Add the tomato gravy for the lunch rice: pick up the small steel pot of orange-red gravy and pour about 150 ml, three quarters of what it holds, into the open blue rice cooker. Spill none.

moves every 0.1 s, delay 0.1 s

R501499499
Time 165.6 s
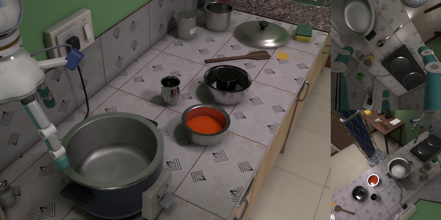C541 R448600351500600500483500401142t500418647i571541647m429541647e512514363

R501499498t500498499i502501499m498501499
Rt500490495i509505495m491505495
Rt500481488i517510489m483510489
Rt500476483i521512484m479512484
Rt500481485i517510486m483510486
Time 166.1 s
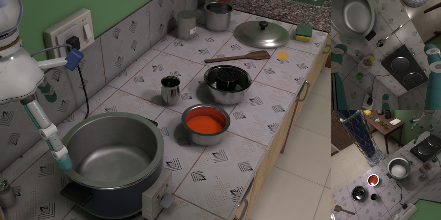C541 R448600351500600500483500401142t500404639i582547640m418547640e512514363

Rt500491491
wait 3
R501499498
hold
hold
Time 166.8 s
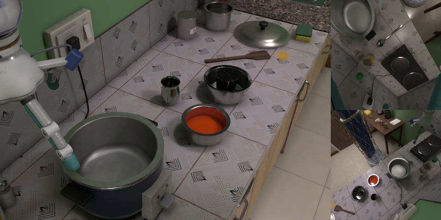C541 R448600351500600500483500401142t500392627i595555629m405555629e512514363

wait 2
Re501530502
hold
Rt500505504i495497503m505497503
R501498504t500512510i489493508m511493508
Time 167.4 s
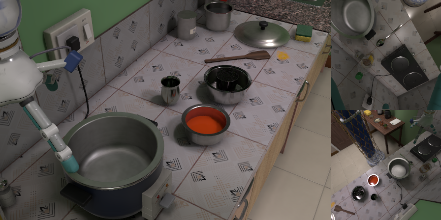C541 R448600350500600500484500401142t500392627i595555629m405555629e512520364

R503504507t500512510i489493508m511493508
R503509516t500502501i497499502m503499502
R504514525500501500500t500510505i486492508m514492508
R509519537500502500500t500502501i496498502m504498502
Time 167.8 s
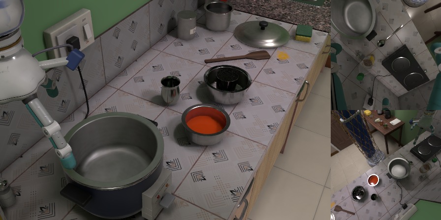C541 R448601353500600500483500401142t500402636i585549636m415549636e513522366

R514521545500503501500t500512506i484491508m516491508
R519520551500504501500t500498500i503502499m497502499
R523519552500505502500t500501501i497498502m503498502
R526518550500506502500t500496499i507504497m493504497
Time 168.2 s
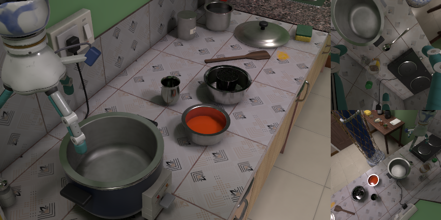C541 R452608368500600500480500402142t500410640i575543642m425543642e517527377

R529516547499507502500
R529514544499508502500
R528512541499508503500
R527511537500508503500
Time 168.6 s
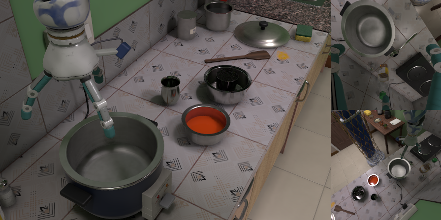C541 R461615385497600499473498404142t500406639i581547640m419547640e528530391

R519506527
R510502516500503502500
R506501508
R508503507500502501500
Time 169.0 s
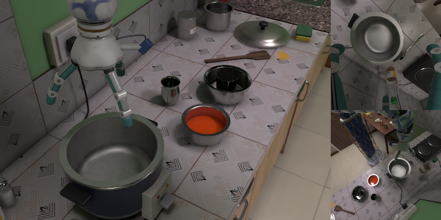C541 R468618396494600499466497406142t500406639i581547639m419547639e536532399

R510503507500503500500e497478504
R511503508
R509501510500503501500
R509502508500502501500e492471491
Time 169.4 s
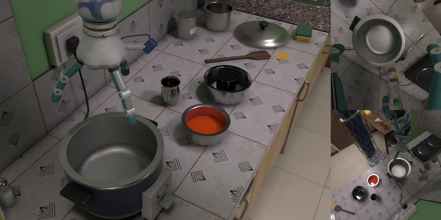C541 R470619399494600499464497407142t500406639i581547639m419547639e536524400

R507499510501503502500e496481496
R506499508e500493501
R508501506500502501500
R507501505e500499505
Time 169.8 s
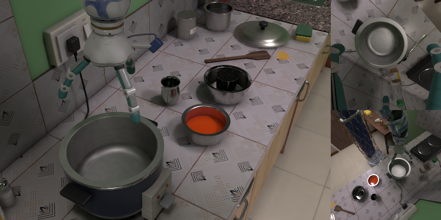C541 R472620402494600499462497408142t500406639i581547639m419547639e535517399

R507500505501502502500e501501505
R507502505e502505506
R511502510501503503500e503505510
R519505519501505504500e506504516
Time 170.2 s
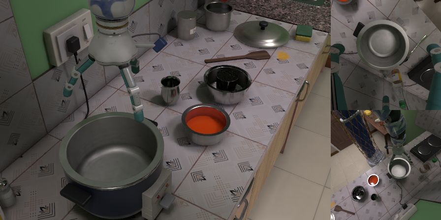C541 R473621404494600499460496408142t500406639i581547639m419547639e535516400

R526508526501507505500e508501520
R534512533502509506500e511501524
R539514537502510507500e513502527
R543515539503511507500e515503528
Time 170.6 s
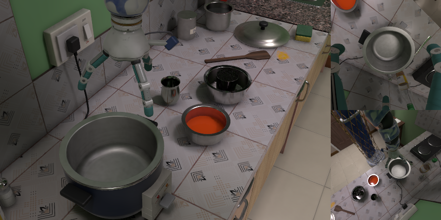C541 R480624413493600498454494412142t500406639i581547639m419547639e538513405

R543515538503511508500e516503526
R543515536504511507500e516505524
R543517537504511506500e518511527
R544519538503510505500e520515528
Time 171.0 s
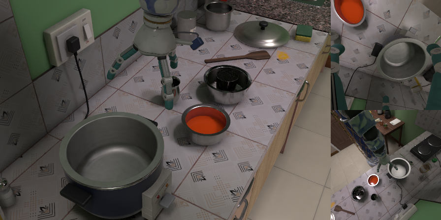C541 R493630428489599498443492418142t500406639i581547639m419547639e543511413

R546521538502510503500e521516529
R544522538502509502500e521517527
R544526537501509500500e522520527
R542531536499508498500e528530534
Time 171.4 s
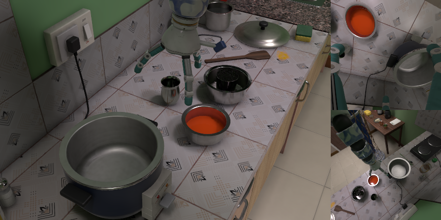C541 R507639442487599499434491426142t500406639i581547639m419547639e550515422

R538535534498507497500e536541541
R535539533497505496500e546552547
R533544530497503496500e556567547
R528548526497502496500e564586540
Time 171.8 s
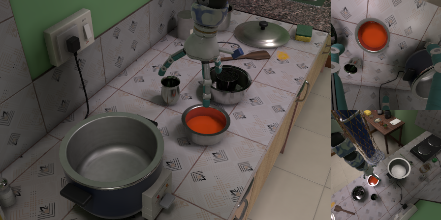C541 R521651454490600498427492432142t500406639i581547639m419547639e562527434

R524551522497502497500e568608523
R521554522498502497500e566633499
R520555522e549663458
R520549526e500686399
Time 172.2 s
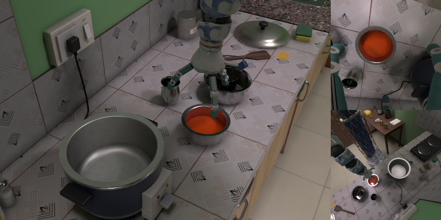C541 R526665457493600493428491431142t500406639i581547639m419547639e574548442

R522538531
R534533536
R557534541501516493500
hold
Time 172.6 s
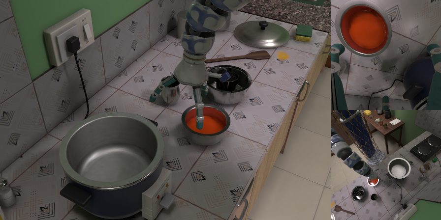C541 R511669453487599492439486422142t500406639i581547639m419547639e574566438

hold
hold
hold
hold
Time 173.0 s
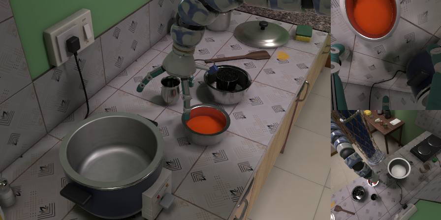C541 R505667459483598495440486421142t500406639i581547639m419547639e573577431

hold
hold
hold
hold
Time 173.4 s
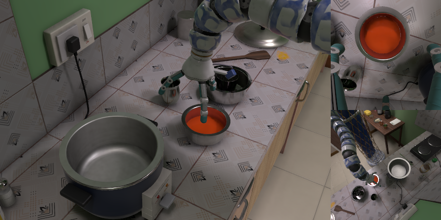C541 R523676465490599495429489430142t500406639i581547639m419547639e575591421

hold
hold
R499502497
R498507495e498507500
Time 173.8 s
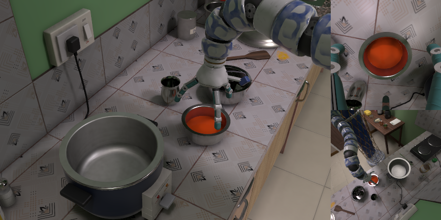C541 R531680464495600493426492434142t500406639i581547639m419547639e576595418

R498517494
R498524496
R500527498
R501526498
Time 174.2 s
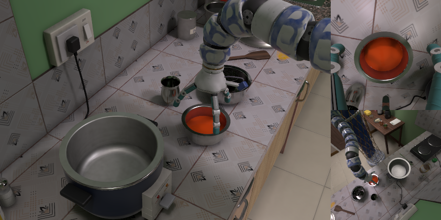C541 R530685463495600493426492434142t500406639i581547639m419547639e576598418

R501518498
R501511499
hold
hold
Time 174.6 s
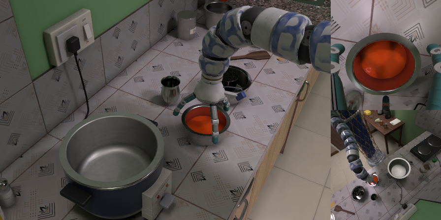C541 R530693462495600493426492434142t500406639i581547639m419547639e577601421

hold
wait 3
R501498498
hold
hold
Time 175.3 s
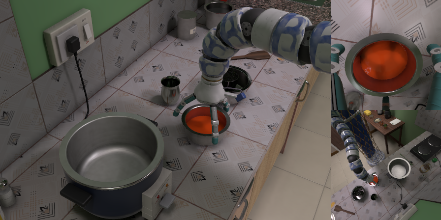C541 R530693462495600493426492434142t500406639i581547639m419547639e577602421

hold
R502497499t500508505i495497504m506497504
R502496499t500514507i489494507m511494507
Ri489494507m510494507
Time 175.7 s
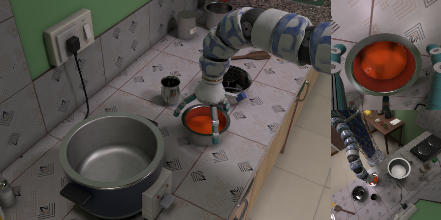C541 R530693462495600493426492434142t500410642i579546641m421546641e577602420

Rt500508503i489494504m509494504
Ri491494502m509495502
Rt500503501i489494501m511494501
Rt500502500i501500500m499501500
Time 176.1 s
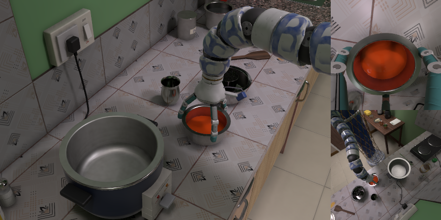C541 R530692462495600493426492434141t500420646i567538646m432539646e577602420

Rt500505502i485492504m514492504
Rt500518505i468482504m532481505
R501498499t500529505i454474500m546473501
R501495499i456475500
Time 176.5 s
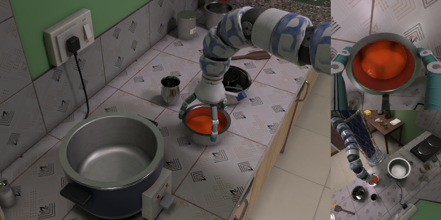C541 R530692462495600493426492434137t500420646i565537647m434537647e577602420

R501492499m544475501
R501491499
hold
hold
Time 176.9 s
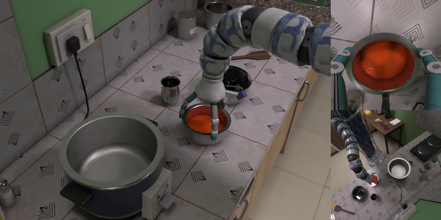C541 R530691462495600493426492434136t500421646i564537647m434537647e577601419

hold
R501494499
hold
hold
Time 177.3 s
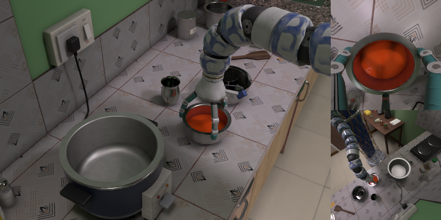C541 R531691462495600493426492434136t500421646i564537647m434537647e577601419

hold
hold
R501500498i457474500m543474501
R501504498
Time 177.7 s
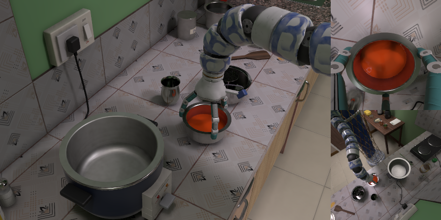C541 R531690462495600493426492434136t500421646i564537647m434537647e577601419

hold
hold
hold
hold
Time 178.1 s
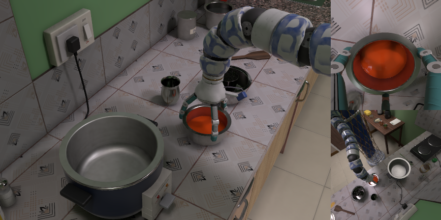C541 R531692462495600493426492434136t500421646i565536647m434537647e577602419

R500500499t500514504i478487504m522487504
R500501499t500501500i500500501m500500501
R501501499t500498500i502501500m498501500
R501502499t500497500i503502500m497502500
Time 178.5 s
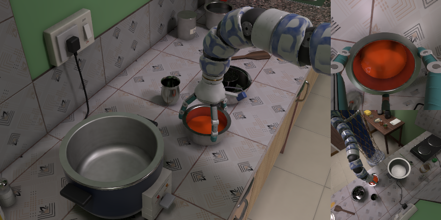C541 R530692462495600493426492434140t500419646i567537647m433538647e577602420

R501502500t500496499i505503499m496502499
R501503500i505504499m496503499
Ri503502499
Rt500501501m499501500
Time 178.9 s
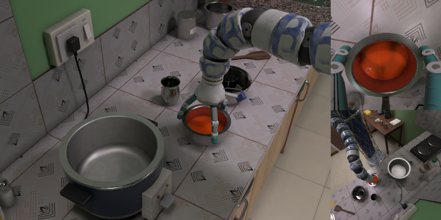C541 R531694462495600493426492434142t500415645i572541646m428541646e577602421

R501498498
hold
hold
Rt500502501i495498501m506496501
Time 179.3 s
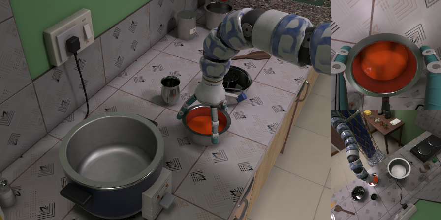C541 R531694462495600493426492434142t500416646i573541646m427542646e578602420

Ri490495501m511493501
Ri490494501
Rt500514504i486492505m512493505
Rt500528506i471483506m528485506
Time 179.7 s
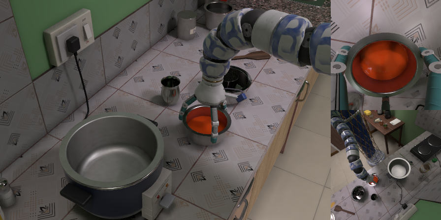C541 R531694462495600493426492434142t500416646i567538646m433538646e577602420

Rt500538506i457475504m543476504
Ri456474502m544474503
Rt500531504i456473502m544473502
Rm543474503
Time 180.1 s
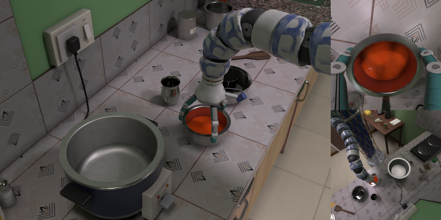C541 R531694462495600493426492434136t500425648i566539647m434539647e577602420

Ri456474503
hold
hold
R501495499
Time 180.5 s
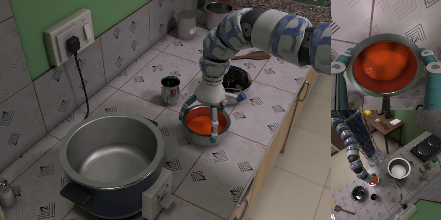C541 R531694462495600493426492434136t500426648i566539647m434539647e577602420

R501492499
R501492499
hold
Rt500528504m544474503
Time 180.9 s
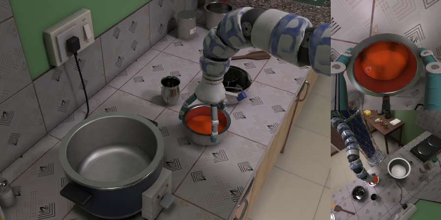C541 R531693462495600493426492434136t500426648i566539647m434539647e577602420

hold
hold
R501493499
R500488499i455474502m545475502
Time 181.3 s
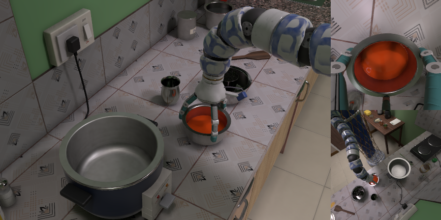C541 R531692462495600493426492434136t500426648i566539647m434539647e577602419

R500478499
R499467498
R497457495501500501500
R493449493503500502500i454475502e485476476
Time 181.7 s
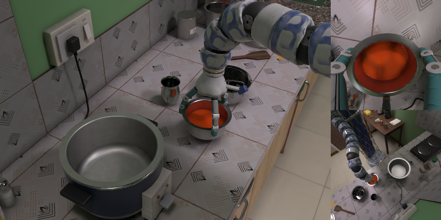C541 R531685462495600493426492434136t500426648i566539647m435540647e576600417

R488442491504500504500
R484438487505500506500
R478440483505500508500
R474444480505500509500
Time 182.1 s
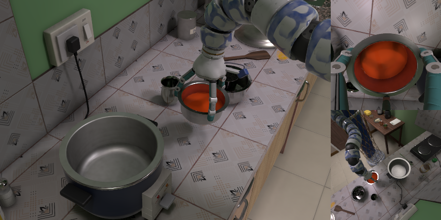C541 R526667459489599498426490433136t500426648i566540647m435540647e570591406

R467449476504499508500
R463455473503499507500
R459462469501499505500
R458467469500500504500
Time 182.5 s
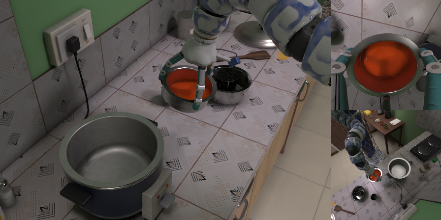C541 R514650451479598502428486432136t500426648i566540647m435540647e563583393

R456472468500500505500
R453476467501500506500t500527504i454476502m546475502
R451481464501500508500
R450485463502499510500
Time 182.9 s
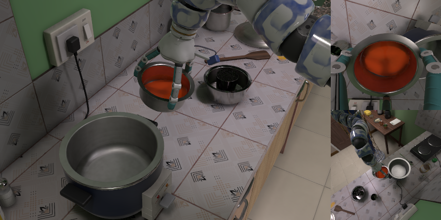C541 R498642441474596503428483432136t500426648i566540647m435540647e558579387

R450489462502499511500
R449491463502500512500
R448494463502500511500
R449497463502500509500
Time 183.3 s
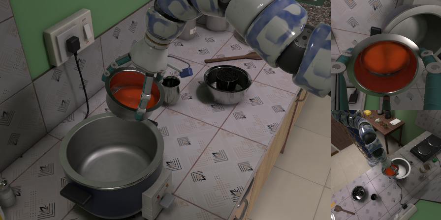C541 R479639428463593505431476432136t500425648i566540647m435540647e554579379

R452499464
R457499468500500504500e479520495
R464499474
R469499478i453476502m546476502
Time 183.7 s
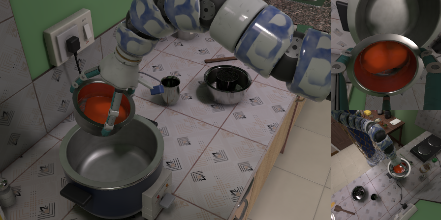C541 R463640417458591505433473431136t500425648i566540647m435540647e550581377

R472495481
R483496488
R493498493
R498497496
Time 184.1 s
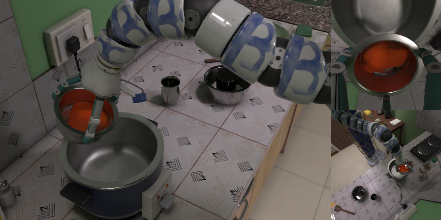C541 R454640411457590505433472431136t500425648i566540647m435540647e545584377

hold
R502496499
hold
hold
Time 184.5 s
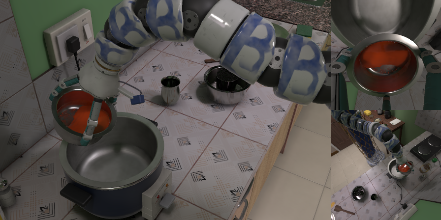C541 R454640411456590505433471431136t500425648i566540647m435540647e544584377

R501497499
Rt501527504i452477502m546476502
hold
hold
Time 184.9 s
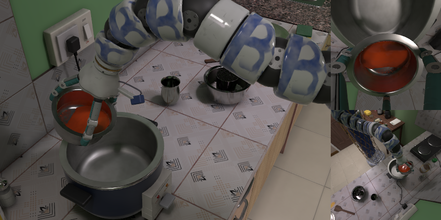C541 R454641411456590505433471431136t500425648i566540647m435540647e544584377

hold
hold
hold
hold
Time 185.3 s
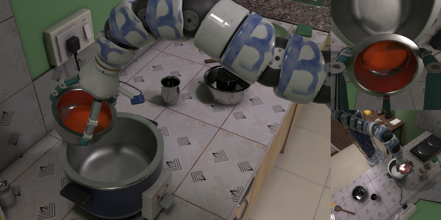C541 R454641411456590505433471431136t500425648i566540647m435540647e544584377

hold
hold
hold
hold
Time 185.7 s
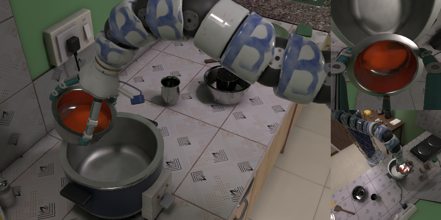C541 R454641411456590505433471431136t500425648i566540647m435540647e544584377

hold
hold
Rt501526504i451477502m547476502
hold
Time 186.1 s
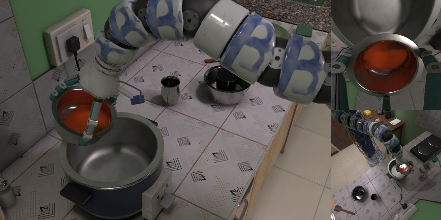C541 R454641411456590505433471431136t500425648i566540647m435540647e544584377

hold
hold
hold
hold
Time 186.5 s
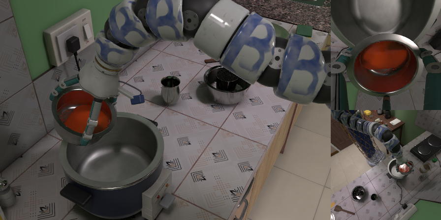C541 R454641411456590505433471431136t500425648i566540647m435540647e544584377

hold
hold
hold
hold
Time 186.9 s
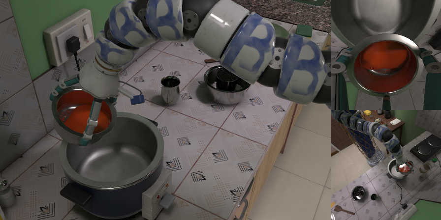C541 R454641411456590505433471431136t500425648i566540647m435540647e544584377

hold
Rt501525504i451476502m548476502
hold
R502496498501500502500
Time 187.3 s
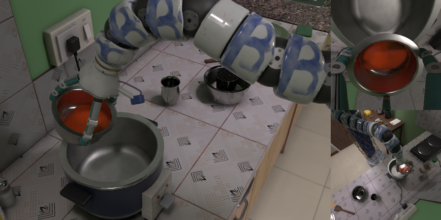C541 R454641411456590505433471431136t500425648i566540647m435540647e544584377

R502496498502500504500
R503498497503500507500
R504500497503500509500
R505502497504500511500
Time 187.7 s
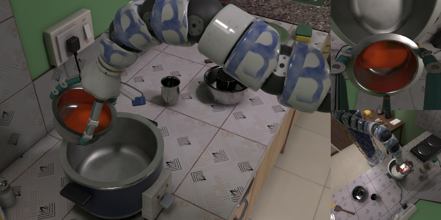C541 R454641411452587507435469431136t500425648i566540647m436540647e546585374

R505501499505500513500
R506503497504500512500t501525505
R505502497504500510500t501525505
R504499499503501509500t501525505
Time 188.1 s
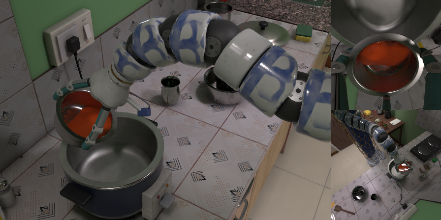C541 R455642410440579510440464429137t500424648i567540647m436540648e551592365

R504500498503501508500t501526505
R504499498503500507500t501527505
R504498497503500506500t502527505e509518492
R504499496502500506500t502527505m546476502e508516494
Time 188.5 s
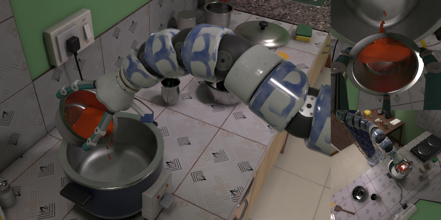C541 R456642411433573513443461428137t500423647i567539647m436540648e555596360

R503498497502500506500t502527505
R503497498502500506500t502527505i449478502
R504497498502500506500t502526504m546475501
R503495498502500506500t502526504
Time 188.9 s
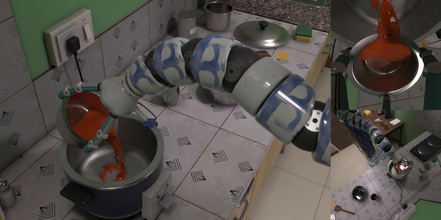C541 R456643410429568515446459427137t500424647i567539647m436540648e558601358

R503495498502500506500t502526504
R504495497503500507500t502526504i449477501
R505495497503500508500t502526504
R505495497503500508500t502526505
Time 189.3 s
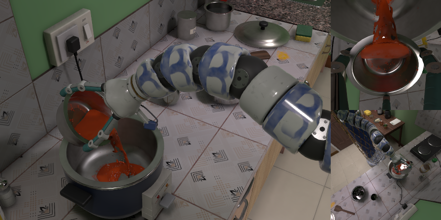C541 R457642410424563516449457426136t500424647i567540647m436539648e561603355

R505494498503500509500t502526505
R505493498503500510500t502526505
R506494498503501510500t502526505
R506494498503501510500t502526505m546476502
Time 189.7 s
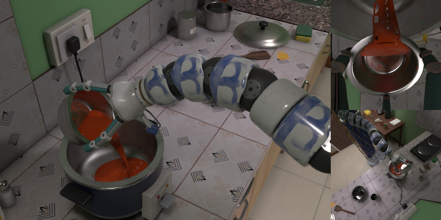C541 R458640409418554518454454424137t500424647i567539647m436539648e565606352

R506495497503501509500t502526505
R506496496503500509500t502526505m545476502
R505496497503500508500t502526505
R504496498503500508500t502526505
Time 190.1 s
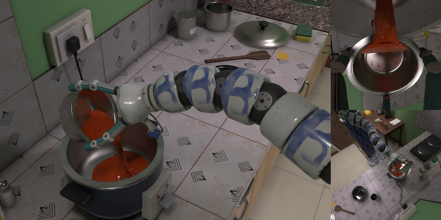C541 R460639409413544520458452423137t500423647i567539647m436539648e569611349

R504495498503500507500t502526505
R504496497502500506500t502526505
R504497497502500505500t502526505e505506498
Rt502526505e503503498
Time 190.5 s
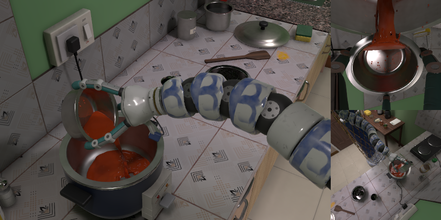C541 R460638409409537521462451422137t500423647i567539647m436539648e572615348

Rt503526505
Rt503526505
Rt503526505m544476502
Rt503526505
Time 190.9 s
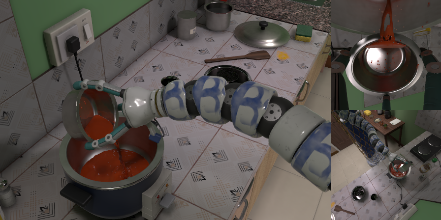C541 R461638409409535521463451421137t500423647i567539647m436539648e573616347

Rt503526505
Rt503526505
Rt503526505i449476501
Rt503526505m544477502
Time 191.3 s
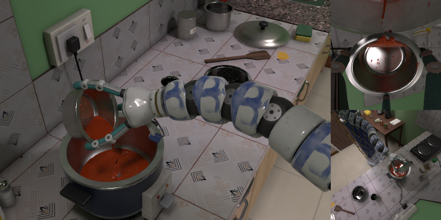C541 R461638409409535521463451421137t500423647i566539647m436539648e573616347

Rt503526505
Rt503526505
Rt503526505
Rt503526505
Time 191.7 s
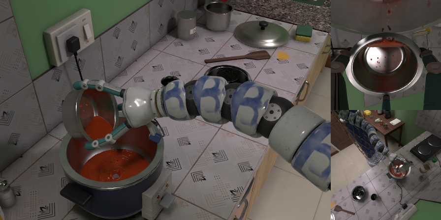C541 R461638409409535521463451421137t500423647i566539647m436539648e573616347

Rt503526505
Rt503526505
Rt503526505
Rt503526505
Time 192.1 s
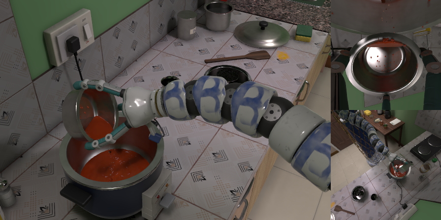C541 R461638409409535521463451421137t500423647i566539647m436539648e573616347

Rt503526505m543477502
Rt503526505
Rt503526505
Rt503526505
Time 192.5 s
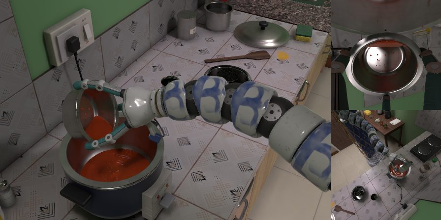C541 R461638409409535521463451421137t500423647i566539647m436539648e573616347

Rt503526505
Rt503526505
Rt503526505
Rt503526505
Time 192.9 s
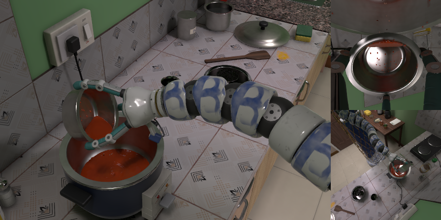C541 R461638409409535521463451421137t500423647i566539647m436539648e573616347

Rt503526505
Rt503526505
Rt503526505
Rt503526505i449475501m542477502
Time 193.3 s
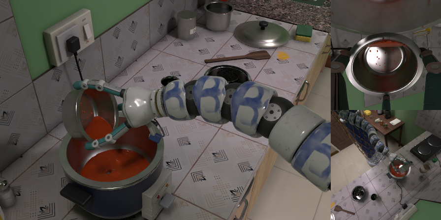C541 R461638409409535521463451421137t500423647i566539647m436539648e573616347

Rt503526505
Rt503526505
Rt503526505
Rt503526505
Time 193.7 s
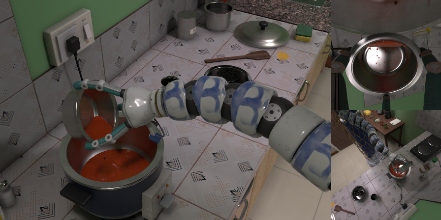C541 R461638409409535521463451421137t500423647i566539647m436538648e573616347

Rt503526505
Rt503526505
Rt504526505m542478503
Rt504526505
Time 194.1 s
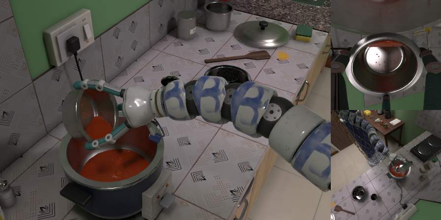C541 R461638409409535521463451421137t500423647i566539647m436538648e573616347

Rt504526505
Rt504526505
Rt504526505
Rt504526505
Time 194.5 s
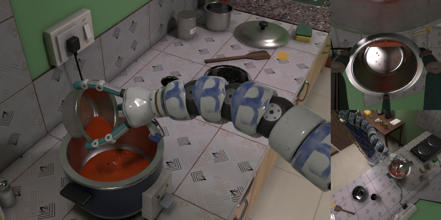C541 R461638409409535521463451421137t500423647i566539647m435539648e573616347

Rt504526505
Rt504526505
Rt504526505m542478503
Rt504526505
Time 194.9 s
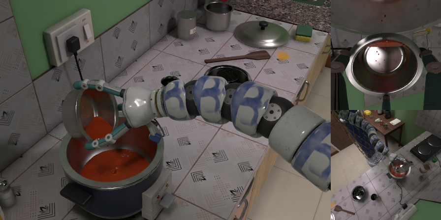C541 R461638409409535521463451421137t500423647i566539647m435539648e573616347

Rt504526505
Rt504526505
Rt504526505i448475501m541478503
Rt504526505
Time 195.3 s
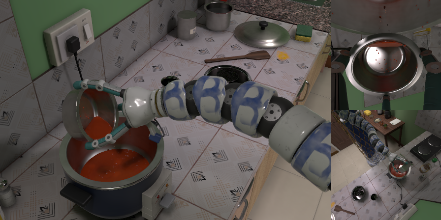C541 R461638409409535521463451421137t500423647i566539647m435539648e573616347

Rt504526505
Rt504526505
Rt504526505
Rt504526505
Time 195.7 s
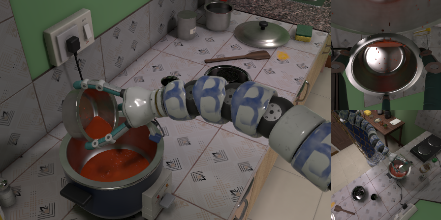C541 R461638409409535521463451421137t500423647i566539647m435538648e573616347

Rt504526505
Rt504526505
Rt504526505m541479503
Rt504526505
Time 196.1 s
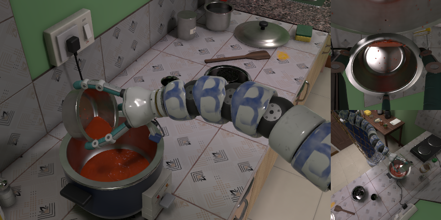C541 R461638409409535521463451421137t500423647i566539647m435538648e573616347

Rt504526505
Rt504526505
Rt504526505
Rt504526505
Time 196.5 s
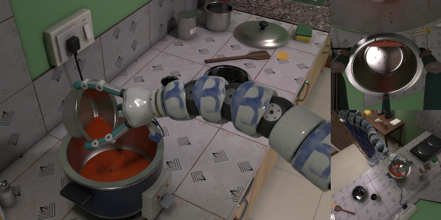C541 R461638409409535521463451421137t500423647i566539647m435538648e573616347

Rt504526505
Rt504526505
Rt504526505
Rt504526505
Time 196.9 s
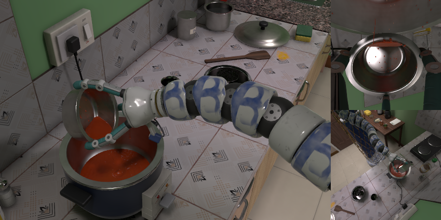C541 R461638409409535521463451421137t500423647i566539647m435538648e573616347

Rt504526505
Rt504526505
Rt504526505
Rt504526505
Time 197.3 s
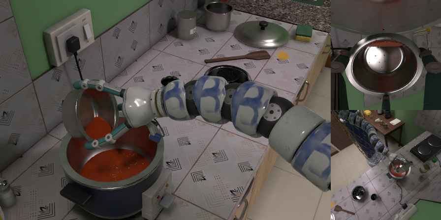C541 R461638409409535521463451421137t500423647i566539647m435538648e573616347

Rt504526505
Rt504526505
Rt504526505
Rt504526505
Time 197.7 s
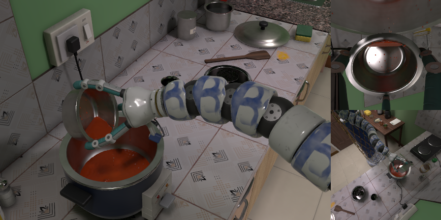C541 R461638409409535521463451421137t500423647i566539647m435538648e573616347

Rt504526505
Rt504526505m540480503
Rt504526505
Rt504526505
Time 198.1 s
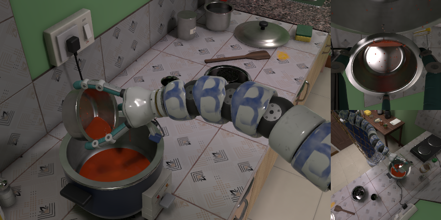C541 R461638409409535521463451421137t500423647i566539647m435538648e573616347

Rt504526505
Rt504526505
Rt504526505
R500498499499500499500t504526505
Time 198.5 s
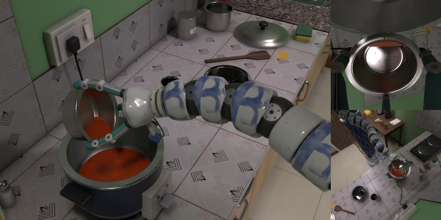C541 R461638409409535521463451421137t500423647i566539647m435539648e573616347

R498499499499500496500t504526505
R496500500497500492500t504526505
R494501500496500488500t504526505
R493501501495500484500t504526505
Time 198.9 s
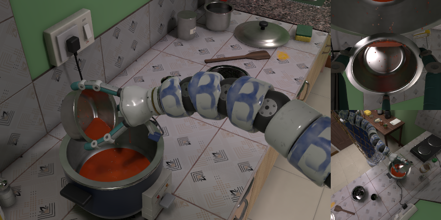C541 R460639409411541521459451423137t500423647i566539648m435539648e571613347

R493502502495500483500t504526505i449474501
R494501503494500482500t504526505
R495503502494500482500t504526505
R494499503494500482500t504526505
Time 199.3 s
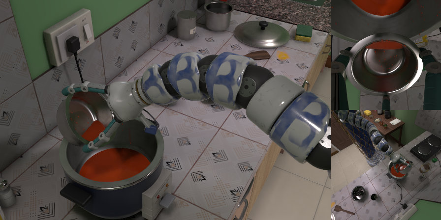C541 R457642409422560517450456426137t500423647i566539648m435539648e563605352

R494497501494500482500t504526505
R495494500494500482500t504526505
R496490502495500483500t504526505
R499490503495500485500t504526505
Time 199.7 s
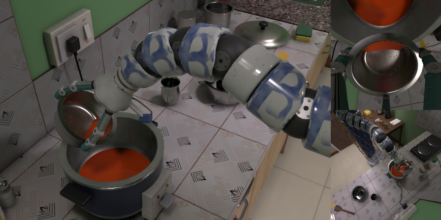C541 R455642410437577512441463429137t500423647i566539648m435539648e554597361

R504491505495500486500t504526505
R510491509496500489500t504526505
R518491513497500491500t504526505
R527492517498499493500t504526505
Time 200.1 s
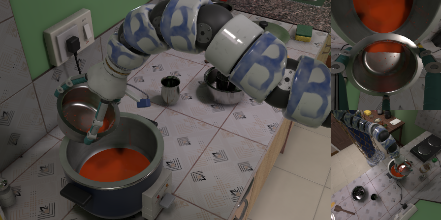C541 R456640413450586508435469431137t500423647i566539648m435539648e548589370

R534492522499499495500t504526505
R542492528499500496500t504526505
R549495531499500495500t504526505
R553497534499500494500t504526505
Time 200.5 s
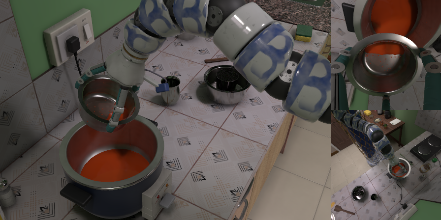C541 R469639421456589506433472431137t500423647i566539648m435539648e550588374

R555500534498500491500t504526505e511497522
R555502536498500490500t504526505e510493524
R555505536498500489500t504526505e509491526
R554509536499500489500t504526505
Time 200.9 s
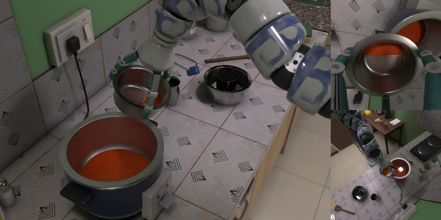C541 R488639434465593504430477432137t500423647i565539648m434539648e554588380

R554513534499500490500t504526505e512497524
R552518534500500493500t504526505e516504522
R551523533500500495500t504526505e518506520
R547528530500500495500t504526505e518511520
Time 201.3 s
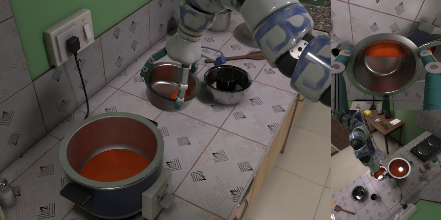C541 R506646446475597503428483432137t500423647i565539648m434539648e558588388

R542531526500500494500t504526505e517512522
R537536523498500493500t504526505
R535542521497500492500t504526505
R531548518495500491500t504526505
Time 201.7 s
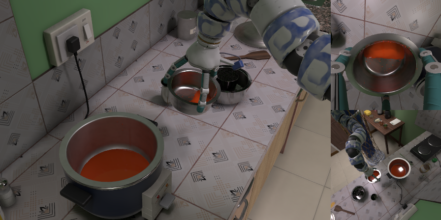C541 R520658456482598502427488432137t500423647i565539648m434539648e564592395

R526551515495500491500t504526505
R519549511495501493500t504526505
R514546507496501495500t504526505
R509539504497500497500t504526505
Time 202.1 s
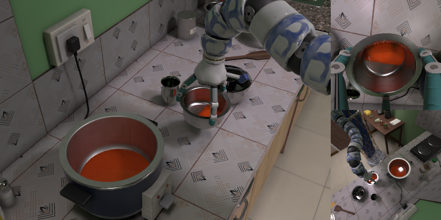C541 R529677461492600495426491433137t500423647i565539648m434539648e570600407

R506533503t504526505
R504527501t504526505
R502521500t504526505
R501515498t504526505
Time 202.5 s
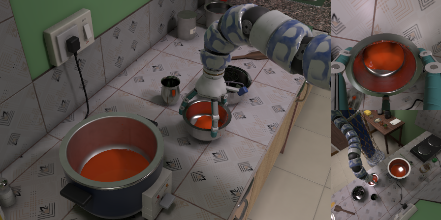C541 R531689463495600493426492433137t500423647i565539648m434539647e574605415

R502509499t504526505i451474501m542480504
R501503500t504526505
Rt504526505
Rt504526505
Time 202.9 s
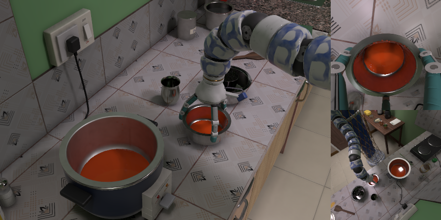C541 R531693463494600493426491433137t500423647i565539648m433539647e576607416

Rt504526505
Rt504526505
Rt504526505
Rt504526505
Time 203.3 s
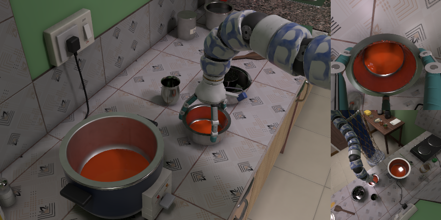C541 R531693463494600493426491433137t500423647i565539648m433539647e576607417

Rt504526505m543480504
Rt502525505i454475501m541480504
R501500498500500500500t502512503i478488505m520491505
Rt500499500i500500501m500500501
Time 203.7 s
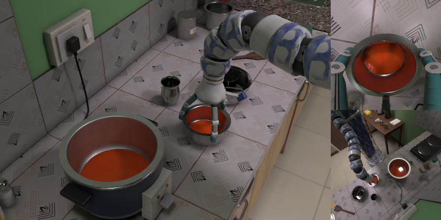C541 R531693463495600493426491433137t500423647i565539648m433539647e576607417

Rt500498500i502501500m498501500
Rt500496500i502501499m497501499
Rt500489495i509505494m491505494
Rt500486492i513506492m488507492
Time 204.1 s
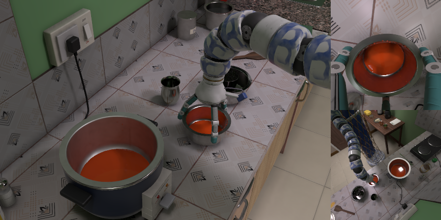C541 R531694463495600493426491433142t500418646i569541647m429541646e576607417

Rm491505494
Rt500496497i506502497m497502497
Rt500501501i501500500
Rm501500500
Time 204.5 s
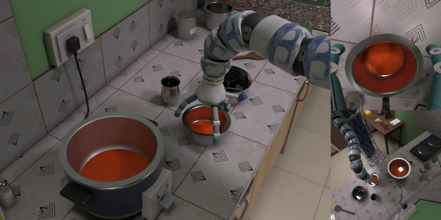C541 R531694462495600493426491433142t500406639i581547640m420546640e576607417

Rt500501501
hold
hold
R501498500
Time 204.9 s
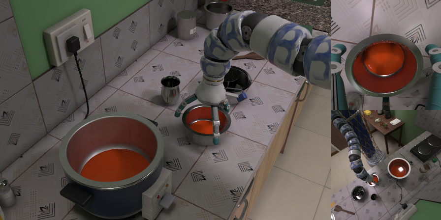C541 R531694462495600493426491433142t500408640i580546641m420546640e576607417

R501497499
R501496499
R500494499
R501490499
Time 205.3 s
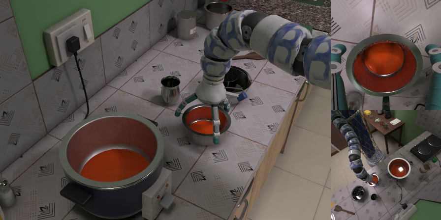C541 R531693463495600493426491433142t500408640i580546641m420547640e575607417

R501483500
R501474499
R501466500
R502461499
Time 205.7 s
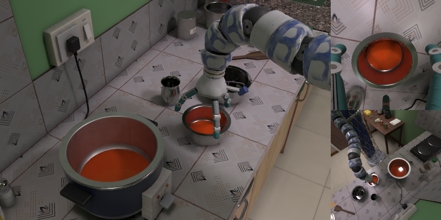C541 R531687463494600493426491433142t500408640i580546641m420547640e574605415

R501460500
R501461499
R500468500
R501475499
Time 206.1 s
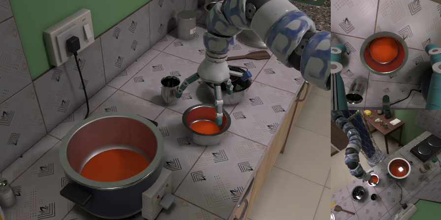C541 R531674463494600494426491433142t500408640i580546641m420547640e572601412

R501485499e498483501
hold
hold
R501497499
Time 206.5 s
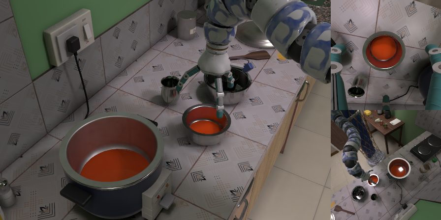C541 R531669463495600493426491433142t500408640i580546641m420547640e570596412

hold
R501498499
hold
hold
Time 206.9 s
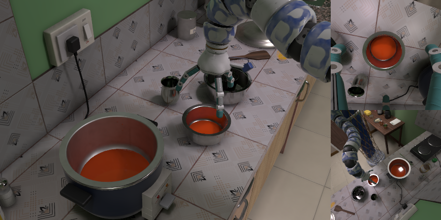C541 R531669463495600493426491433142t500408640i580546641m420547640e570595412

hold
R501498499
hold
hold
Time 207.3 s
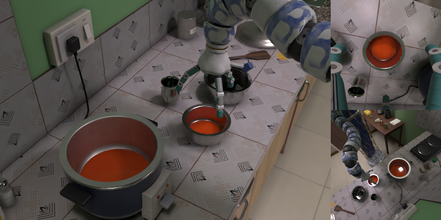C541 R531669463495600493426491433142t500408640i580546641m420547640e570595412

hold
hold
hold
hold
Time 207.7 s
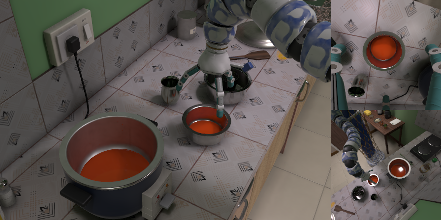C541 R531668463495600493426491433142t500408640i580546641m420547640e570595412

hold
hold
hold
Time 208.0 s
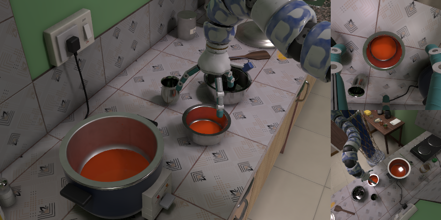C541 R531668463495600493426491433142t500408640i580546641m420547640e570595412

hold
hold
R500499499
done
